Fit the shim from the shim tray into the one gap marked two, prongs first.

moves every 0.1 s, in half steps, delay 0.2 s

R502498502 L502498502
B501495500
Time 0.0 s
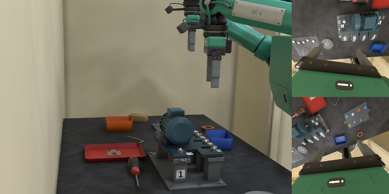C511 R544521602501600500508500600110e574481689 L547538499500600501508499600110e621503444

B503483500
R503500508 B505468500
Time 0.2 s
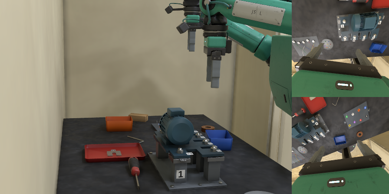C511 R544521602501600500508500600110e574481688 L547538499500600501508499600110e621503444

B507456500
B508451500
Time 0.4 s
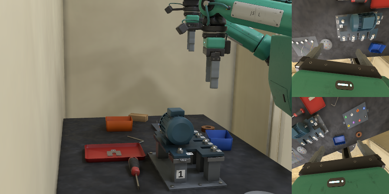C511 R544521605501600501507499600110e573481692 L547539502500600502507498600110e620503448

B508452500
B507460500
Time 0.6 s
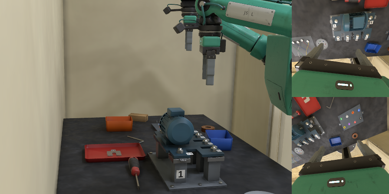C511 R543521618501600500508500600110e573481702 L546538515500600501507499600110e619503457

B505474501
hold
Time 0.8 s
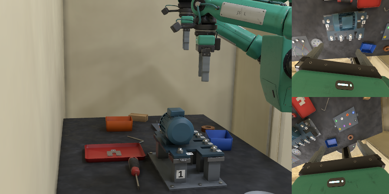C511 R542521629501600500508500600110e572481713 L545538526500600500508500600110e618503468

hold
hold
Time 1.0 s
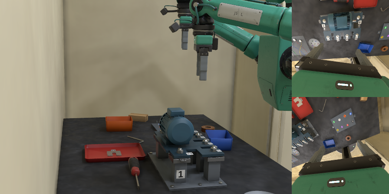C511 R541521633501600500507500600110e571481718 L544538530500600500507500600110e618503474

hold
hold
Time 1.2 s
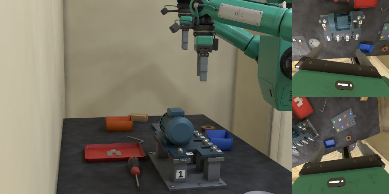C511 R542521631501600500507500600110e571481719 L545538528500600501507499600110e618503474

hold
hold
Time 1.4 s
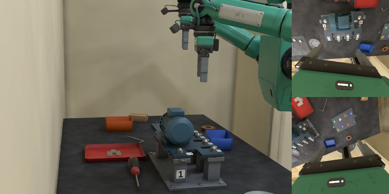C511 R542521632501600500507500600110e571481719 L544538529500600501507499600110e618503474

hold
hold
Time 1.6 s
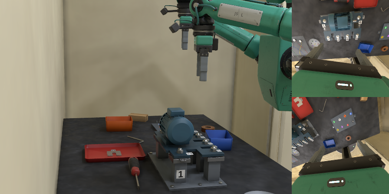C511 R541521632501600500508500600110e571481719 L544538529500600501507499600110e618503475

hold
L485484513500490502494
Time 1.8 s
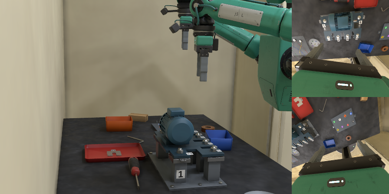C511 R542521632501600500507500600110e571481719 L544538529500600501507499600110e618503474

L465472521500480504488
L446466530498470504500
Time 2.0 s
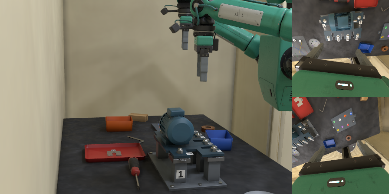C511 R542521632501600500507500600110e571481719 L543537529499600501504499600104e617502475

L433466537498464504495
L419474544498460506500e436436555
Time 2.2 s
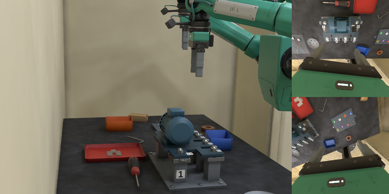C511 R542521632501600500507500600110e571481719 L537533532498600501493499600098e612496479

L409486547499456508494
L407500547497454508500e420472560
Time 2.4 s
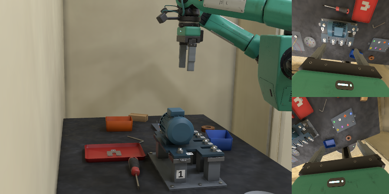C511 R541521632501600500507500600110e571481719 L530531536497600500482500598093e609493481

L409518547497456508494
L413536545497456508500
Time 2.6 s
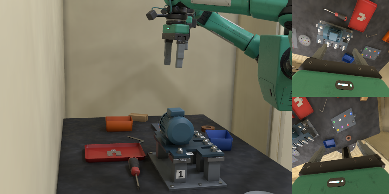C511 R542521632501600500507500600110e571481719 L520530541494600498465500594087e602486488

L419548542497454508494
L425558538496454506500e424518558
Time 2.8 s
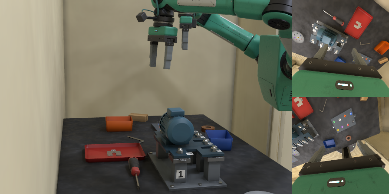C511 R541521632501600500507500600110e571481719 L507534547493600495446500584081e589484498

L431568535494456506500e426528558
L438578533494456506500e432528559
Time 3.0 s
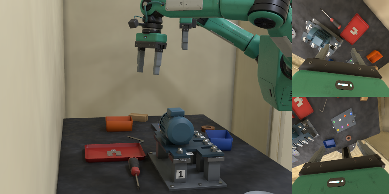C511 R541521632501600500507500600110e571481719 L500538550492599493435500576075e585484501

L446584528494456506500e438528559
L452586524494454506500e440544553
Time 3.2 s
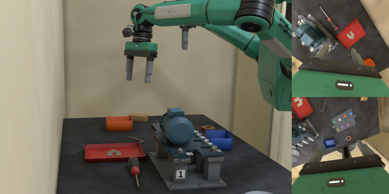C511 R541521632501600500507500600110e571481719 L491549555492599489420500560075e574488510

L458590521492454505500e442560549
L463596519494456504500e442560553
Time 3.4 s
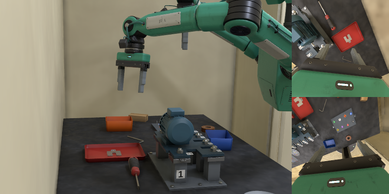C511 R542521632501600500507500600110e571481719 L485559557493599485411500545075e568492516

L469600516494456504500e450552556
L475600512492454503500
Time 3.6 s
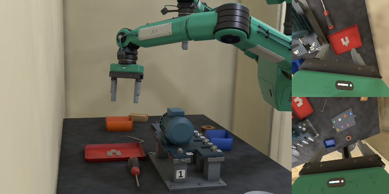C511 R541521632501600500507500600110e571481719 L480569560495598482404500530075e562498521

L479598512492456503500
L485588509494462502500e465574543
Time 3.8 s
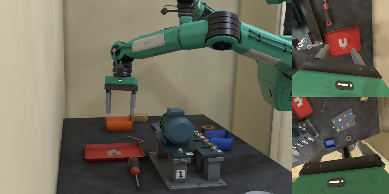C511 R541521632501600500507500600110e571481719 L477581561498598479401501512075e557504527

L490574507496468500500e475568536
L496556504496476500500e481550534
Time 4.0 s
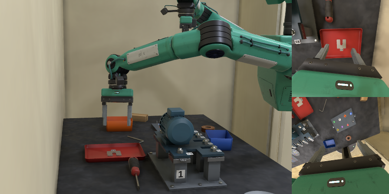C511 R541521632501600500507500600110e571481719 L475591562501597476400500497075e553511532

L498538504496482502500
L500522502498490502500
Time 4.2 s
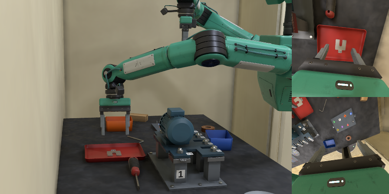C511 R541521632501600500507500600110e571481719 L474598563504597475401501487075e551516535

L502510502500496500500
L502502500500498500500
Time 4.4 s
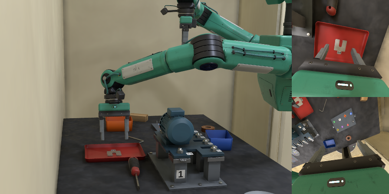C511 R542521632501600500507500600110e571481719 L474601563505597475402500482075e551518536

hold
L502498500
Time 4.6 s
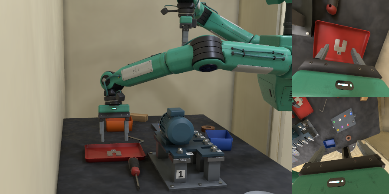C511 R542521632501600500507500600110e571481719 L474601563505597475402500481075e550519536

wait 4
L504496502
L506494504
L504496502
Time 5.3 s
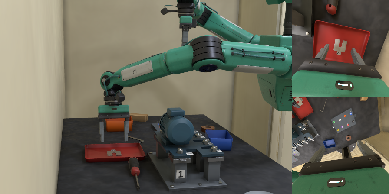C511 R541521632501600500507500600110e571481719 L474601563505597475402500481075e550519536

hold
hold
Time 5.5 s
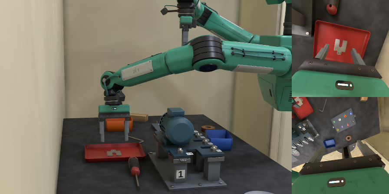C511 R542521632501600500507500600110e571481719 L474601563505597475402500481075e551519536

L502508502500500500486
L502518500
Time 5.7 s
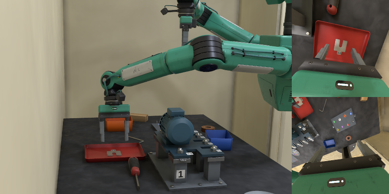C511 R542521632501600500507500600110e571481719 L474601563505597475402500481075e550519536

L502524498500502500500
L502526498
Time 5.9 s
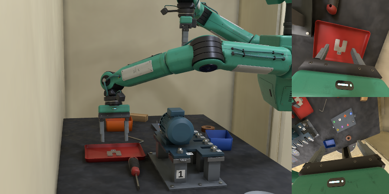C511 R542521632501600500507500600110e571481719 L474602563505597475402500481065e550519536

L502526500500502502500
L502524502
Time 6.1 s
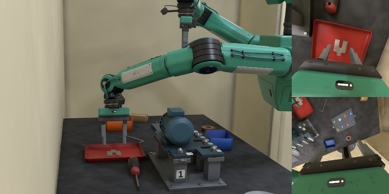C511 R542521632501600500507500600110e571481719 L474605563505597475402500482061e550521536

L502520500
L502514500
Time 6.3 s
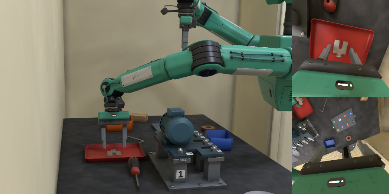C511 R541521632501600500507500600110e571481719 L473608562504597475402500482061e550523537

L502506502
L504504502
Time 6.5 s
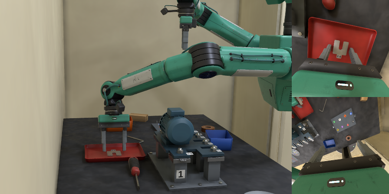C511 R542521632501600500507500600110e571481719 L473611562504597475402500483061e550525537

hold
hold
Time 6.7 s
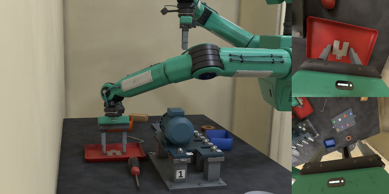C511 R541521632501600500507500600110e571481719 L473612562504597475402500483061e550525537

hold
L502500502500500500460
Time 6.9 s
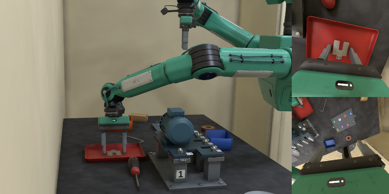C511 R542521632501600500507500600110e571481719 L474612562504597475402500483061e550525537

L502500502500500500460
L502500500500500500460
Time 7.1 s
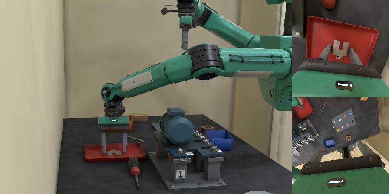C511 R542521632501600500507500600110e571481719 L474612562504597475402500483050e550525537

L502500500500500500490
L502496500500500500490
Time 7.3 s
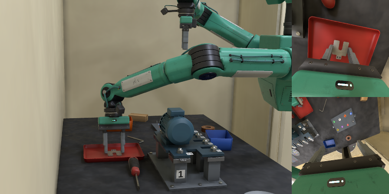C511 R542521632501600500507500600110e571481719 L474612562504597475402500482049e550525537

L502488500500500500490
L502478500
L504468502e499484508
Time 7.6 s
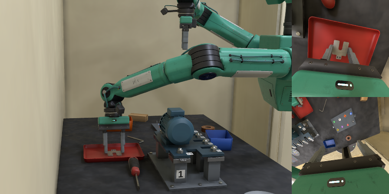C511 R541521632501600500507500600110e571481719 L473612562504597475402500483049e550525537

L504462502
L502464502
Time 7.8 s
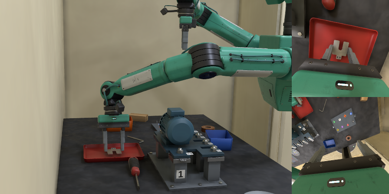C511 R541521632501600500507500600110e571481719 L474608562504597475402500482049e550523537

L502476500
L502490500
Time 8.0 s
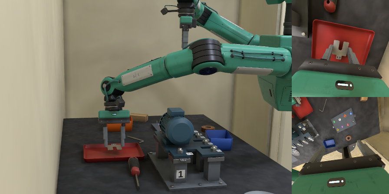C511 R542521632501600500507500600110e571481719 L474604562504597475402500483049e550520536

hold
hold
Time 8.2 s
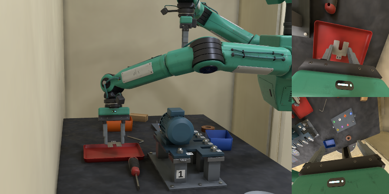C511 R542521632501600500507500600110e571481719 L474603562504597475402500483049e550520536

L506474500500508500500
L510448497500514500500
L516426495500518500500
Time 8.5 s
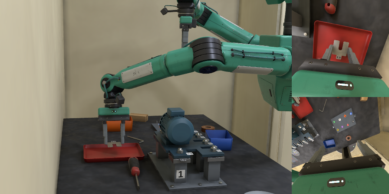C511 R541521632501600500507500600110e571481719 L474603562504597475401500483049e551519535

L521416490500524500500e518450475
L527406488500526500500
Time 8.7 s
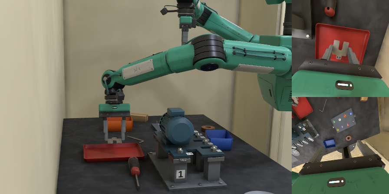C511 R541521632501600500507500600110e571481719 L475596562503597475401500490049e553514532

L533400485500528500500
L541402481500530498500
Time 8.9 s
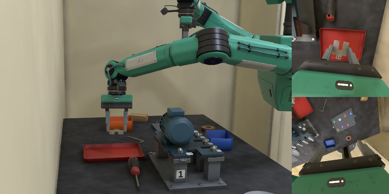C511 R542521632501600500507500600110e571481719 L477587560499597475400499500049e556507527

L550406476500528498500e542452453
L558412473500528500500
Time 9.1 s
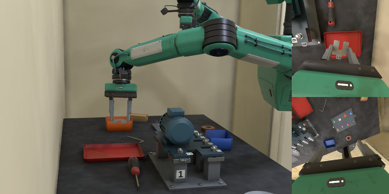C511 R542521632501600500507500600110e571481719 L481576559496597475401499511049e561502521

L564418471500530500500
L570426469498530498500
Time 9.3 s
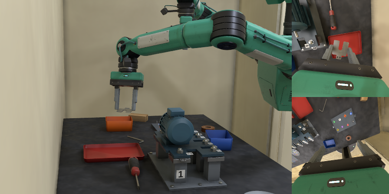C511 R541521632501600500507500600110e571481719 L486566556494597475402499522049e567496514

L575436464498528498500
L581446462500528498500e567488437
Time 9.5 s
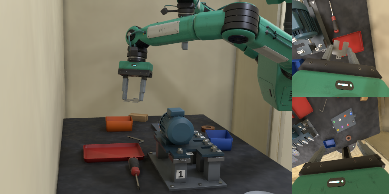C511 R542521632501600500507500600110e571481719 L492559553491597476405499531049e571494510

L587454459500528498500e571496436
L591464459500528498500e575512434
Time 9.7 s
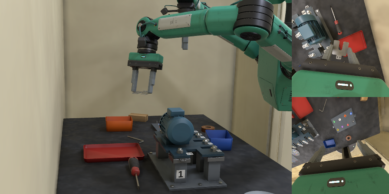C511 R542521632501600500507500600110e571481719 L500552549488597477409499541049e578493503

L595476457500530498500e577526434
L595488455500530498500e579538436
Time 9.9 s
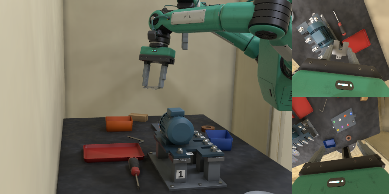C511 R542521632501600500507500600110e571481719 L512546543485597478416499554049e592493491

L597498454500528498500e582550440
L595510457500528498500e582564444
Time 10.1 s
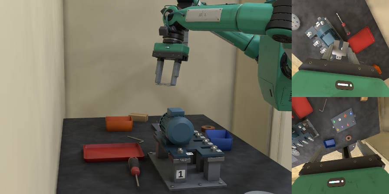C511 R542521632501600500507500600110e571481719 L522544538483596480423499564049e601497483

L593520457500530498500e582576450
L591530455500530498500e587586455
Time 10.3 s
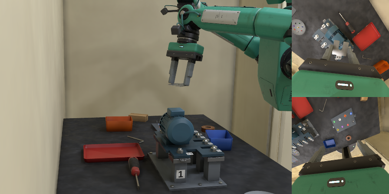C511 R542521632501600500507500600110e571481719 L530544534481597482428499570049e606500480

L589542455500528498500
L583552457500528498500
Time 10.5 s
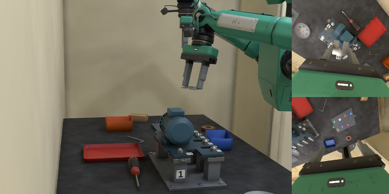C511 R542521632501600500507500600110e571481719 L540546529479596484437499578049e616509473

L575562460500528498500
L567572465500530500500
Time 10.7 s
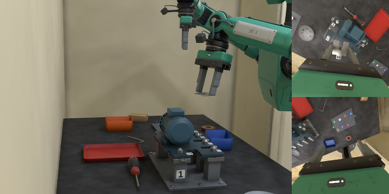C511 R542521632501600500507500600110e571481719 L552552523477596487448499586049e632527468

L562576467498530500500
L548572472498526500500
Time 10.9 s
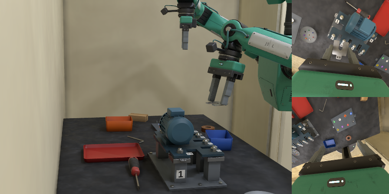C511 R542521632501600500507500600110e571481719 L560560519476597490458499591049e643539467

L535564481500520500500
L523550488500516498500
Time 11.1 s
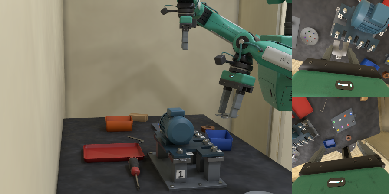C511 R542521632501600500507500600110e571481719 L566569515474596492469499595049e653548469

L515536493500512498500
L510520495500506500500
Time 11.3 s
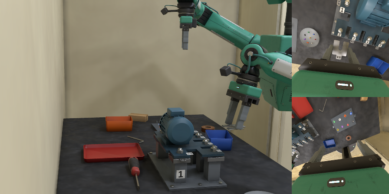C511 R542521632501600500507500600110e571481719 L569576513474596494476499597049e660552471

L506508498
hold
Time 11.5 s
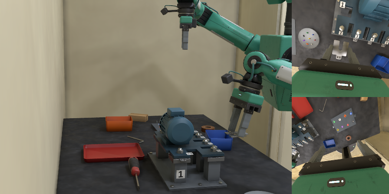C511 R542521632501600500507500600110e571481719 L570579512475597495479500598049e661552471

L502500502
hold
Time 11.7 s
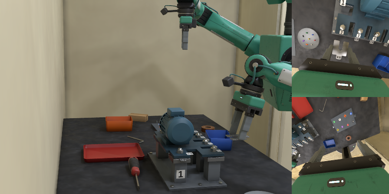C511 R542521632501600500507500600110e571481719 L570580512474597495480499598049e663553471

hold
hold
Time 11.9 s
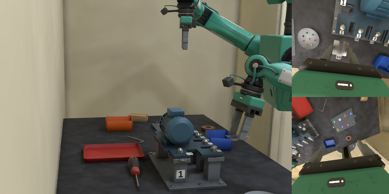C511 R541521632501600500507500600110e571481719 L570580512474597495480499598049e663553471

L500508500
L498520500
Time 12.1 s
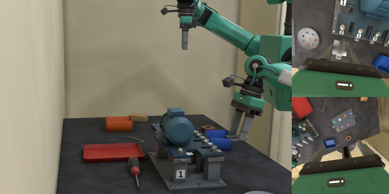C511 R542521632501600500507500600110e571481719 L570580512474597495480499598049e663553471

L498528500e504504500
L496532498500500502500e502506502
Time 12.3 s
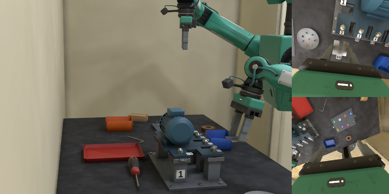C511 R542521632501600500507500600110e571481719 L570583511474597495480499598049e663553471

L492532497
L490530497
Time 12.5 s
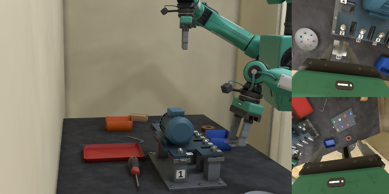C511 R542521632501600500507500600110e571481719 L569586511474596495480499598049e663553472

L490520499
L492512499
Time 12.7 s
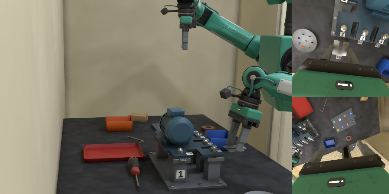C511 R542521632501600500507500600110e571481719 L568589511474596495480499598049e664554472

L494504500e491476493
Le490476495
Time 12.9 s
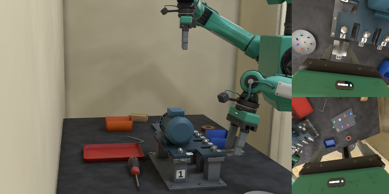C511 R541521632501600500507500600110e571481719 L566592510474596495480499598049e663552471

L500498502
hold
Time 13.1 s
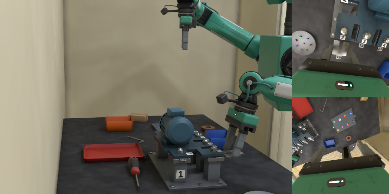C511 R542521632501600500507500600110e571481719 L566592510474596495480499598049e663550471

hold
hold
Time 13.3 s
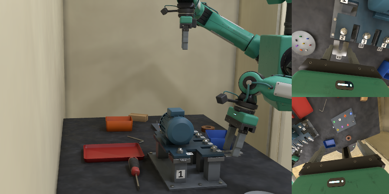C511 R542521632501600500507500600110e571481719 L566592510474596495480499598049e662550471

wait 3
L502496502
hold
L500496502
L498496500
L498498500
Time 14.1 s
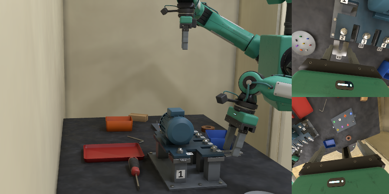C511 R542521632501600500507500600110e571481719 L566592510474596495480499598049e662550471

L496498500
L496498500
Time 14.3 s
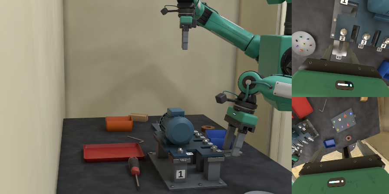C511 R542521632501600500507500600110e571481719 L565592510474596495480499598049e662549470

L498496500
L500496502
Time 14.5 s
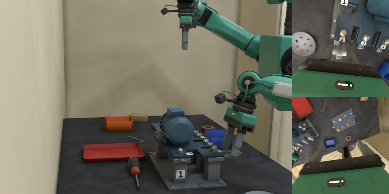C511 R542521632501600500507500600110e571481719 L564592510474596495480499598049e661549470

L500498502
hold
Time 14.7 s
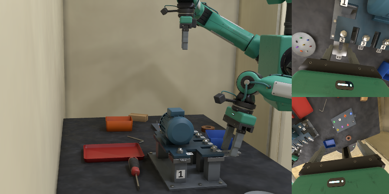C511 R541521632501600500507500600110e571481719 L564592510474596495480499598049e661549470

hold
L496496500
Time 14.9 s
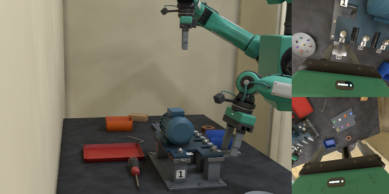C511 R542521632501600500507500600110e571481719 L564592510474596495480499598049e661548470

L492496499
L490498499
L492498501
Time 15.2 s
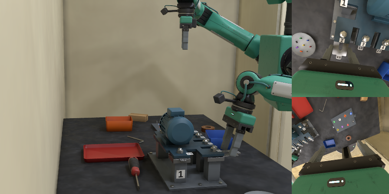C511 R542521632501600500507500600110e571481719 L563592510474596495480499598049e659548470

L496496500
hold
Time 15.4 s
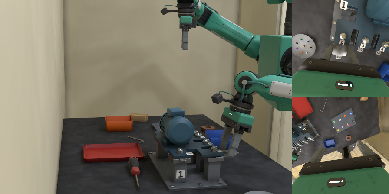C511 R541521632501600500507500600110e571481719 L562592509474596495480499598049e658547469

hold
hold
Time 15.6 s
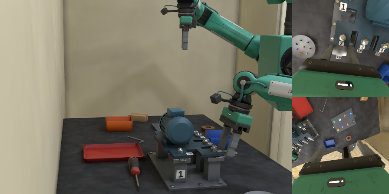C511 R541521632501600500507500600110e571481719 L561592509474596495480499598049e658547469

L502498502500500500510
L502498502500500500508
hold
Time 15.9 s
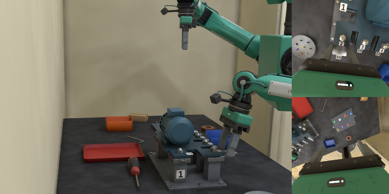C511 R542521632501600500507500600110e571481719 L561592509474596495480499598049e658547469

hold
L508498503
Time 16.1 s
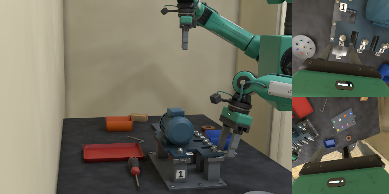C511 R542521632501600500507500600110e571481719 L561592509474596495480499598057e658547469

L521498506
L531498508
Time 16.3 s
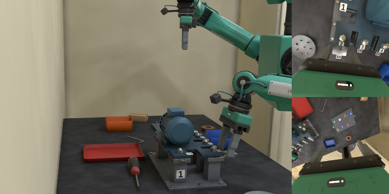C511 R542521632501600500507500600110e571481719 L561592509474596495480499598057e658547469

L531496508
L531496508e521520508
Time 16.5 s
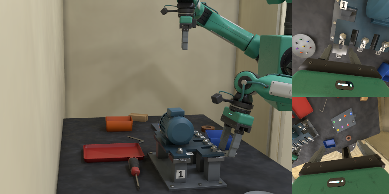C511 R541521632501600500507500600110e571481719 L564592510474596495480499598057e662548470

L531500506e525518508
L523502506
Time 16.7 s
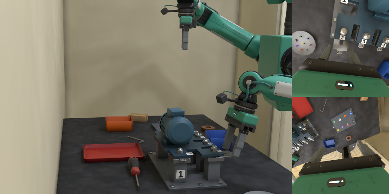C511 R542521632501600500507500600110e571481719 L567592511474596495480499598057e665551471

L510504503
L502504502
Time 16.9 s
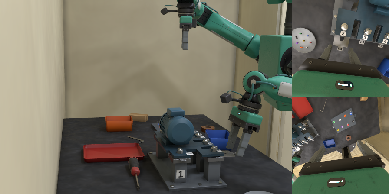C511 R542521632501600500507500600110e571481719 L570592511474596495480499598057e667552472

hold
hold
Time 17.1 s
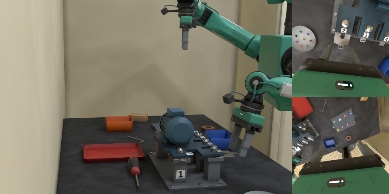C511 R542521632501600500507500600110e571481719 L571592511474596495480499598057e667552472

L502498502500500502468
hold
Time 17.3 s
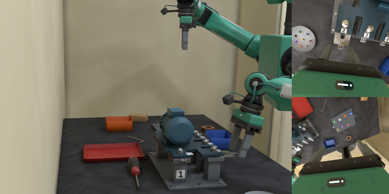C511 R541521632501600500507500600110e571481719 L571593511474596495480499598057e667552472

hold
hold
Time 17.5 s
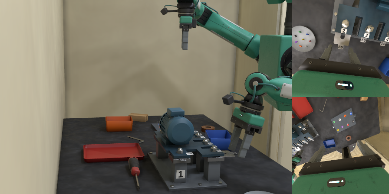C511 R542521632501600500507500600110e570481719 L571593511473596496480499598033e668552472

L502498502498500500475
hold
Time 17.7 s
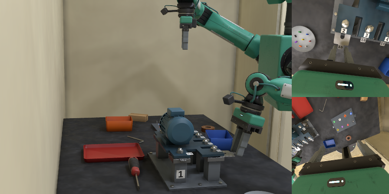C511 R542521632501600500507500600110e571481719 L571593511473596496480499598025e668552472

hold
hold
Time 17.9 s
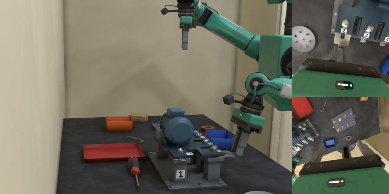C511 R542521632501600500507500600110e571481719 L571593511473596495480500598017e668552472

hold
L494498500
L486498499
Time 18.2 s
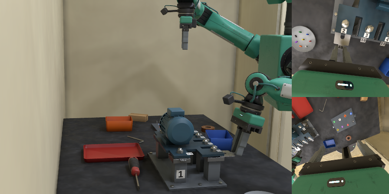C511 R542521632501600500507500600110e571481719 L571593511473596495480500598017e668552472

L482498497
L480498496500500500500
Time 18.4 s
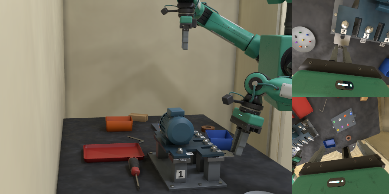C511 R542521632501600500507500600110e571481719 L570593511473596495480500598017e667551472

L480498496
L480500496
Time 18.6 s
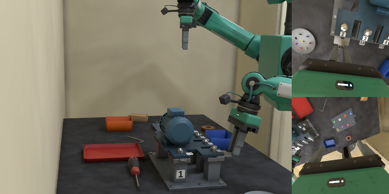C511 R542521632501600500507500600110e570481719 L567593511474596495480500598017e663549471

L482500495
L484500497
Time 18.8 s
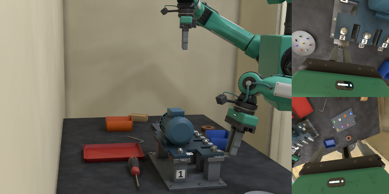C511 R542521632501600500507500600110e570481719 L565593510474596495480500598017e662548470

L486500499
L490500499e487480493
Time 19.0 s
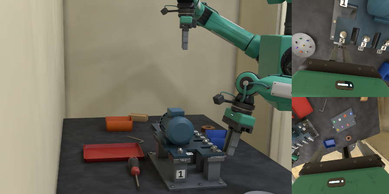C511 R542521632501600500507500600110e570481719 L563593510474596495480499598017e659547470

hold
hold
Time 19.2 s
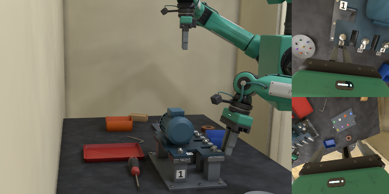C511 R542521632501600500507500600110e571481719 L561593509474596495480499598017e658545469

hold
L498500500500500502515
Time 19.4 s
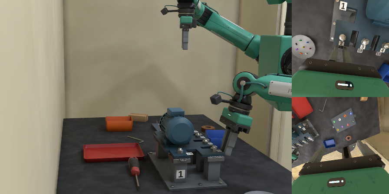C511 R542521632501600500507500600110e571481719 L561593509474596495480499598017e658544469

hold
hold
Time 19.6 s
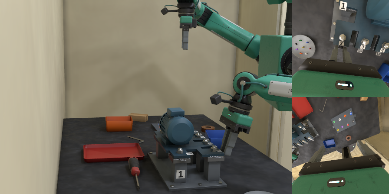C511 R542521632501600500507500600110e571481719 L561593509473596495480499598027e658544469

hold
L506496504500500500518
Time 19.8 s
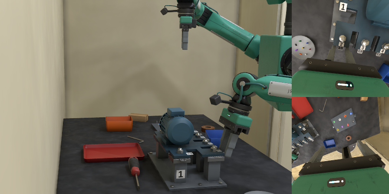C511 R541521632501600500507500600110e571481719 L561593509473596496480499598032e658544469

L512496503
L518496505
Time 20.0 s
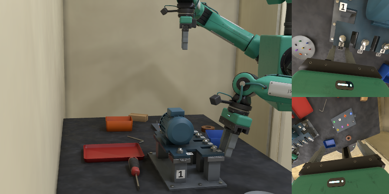C511 R541521632501600500507500600110e571481719 L561593509473596496480499598042e658545469

L531488508
L539478509
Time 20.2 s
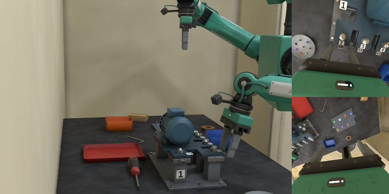C511 R541521632501600500507500600110e571481719 L563593510473596496480499598050e660545469

L543466509
L543454511e527520508
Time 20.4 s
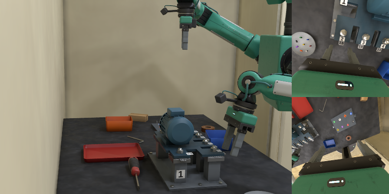C511 R541521632501600500507500600110e571481719 L567590510473596496480499598050e664547470

L539446509e517518507
L533444508e506512504
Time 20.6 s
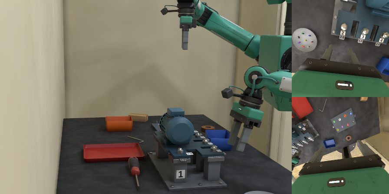C511 R542521632501600500507500600110e571481719 L571587511473596496480499598050e666548471

L527452506e498506502
L518460505e496500498
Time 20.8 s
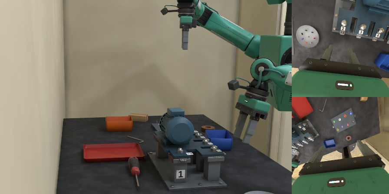C511 R542521632501600500507500600110e571481719 L575581512473596496480499598050e669551472

L512472505e494496496
L508482503e490498499
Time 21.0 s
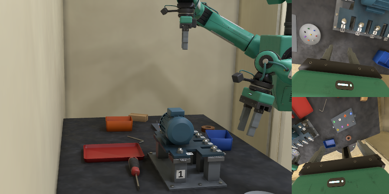C511 R542521632501600500507500600110e571481719 L577575512473596496480499598050e669552473

hold
hold
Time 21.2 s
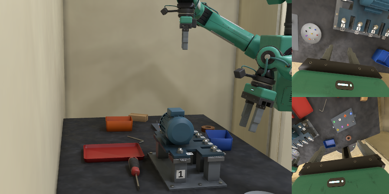C511 R542521632501600500507500600110e571481719 L578573513473596496480499598050e669552473

hold
L502498502
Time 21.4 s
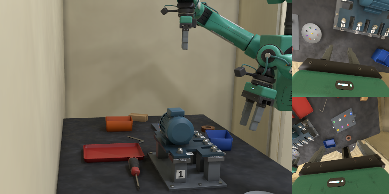C511 R542521632501600500507500600110e570481719 L578573513473596496480499598050e669552473

hold
hold
hold
L502498504
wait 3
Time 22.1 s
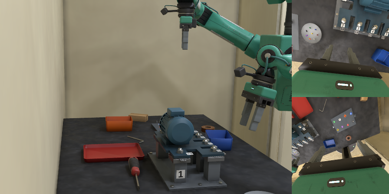C511 R542521632501600500507500600110e570481719 L578573513473596496480499598050e669552472

hold
hold
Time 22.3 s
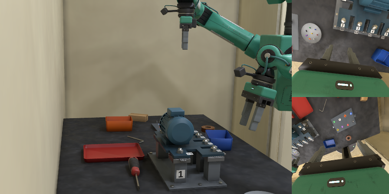C511 R542521632501600500507500600110e570481719 L578573513473596496480499598050e669552472

hold
hold
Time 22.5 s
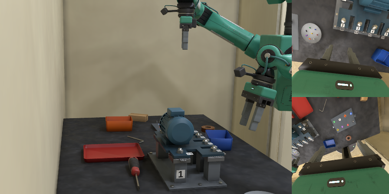C511 R542521632501600500507500600110e571481719 L578573513473596496480499598050e669552472

hold
hold
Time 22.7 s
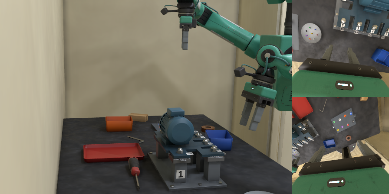C511 R542521632501600500507500600110e571481719 L578573513473596496480499598050e669552472

hold
hold
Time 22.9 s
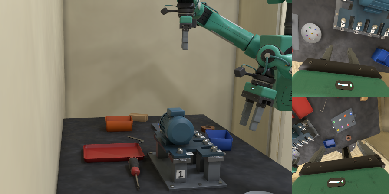C511 R542521632501600500507500600110e570481719 L578573513473596496480499598050e669552472

done
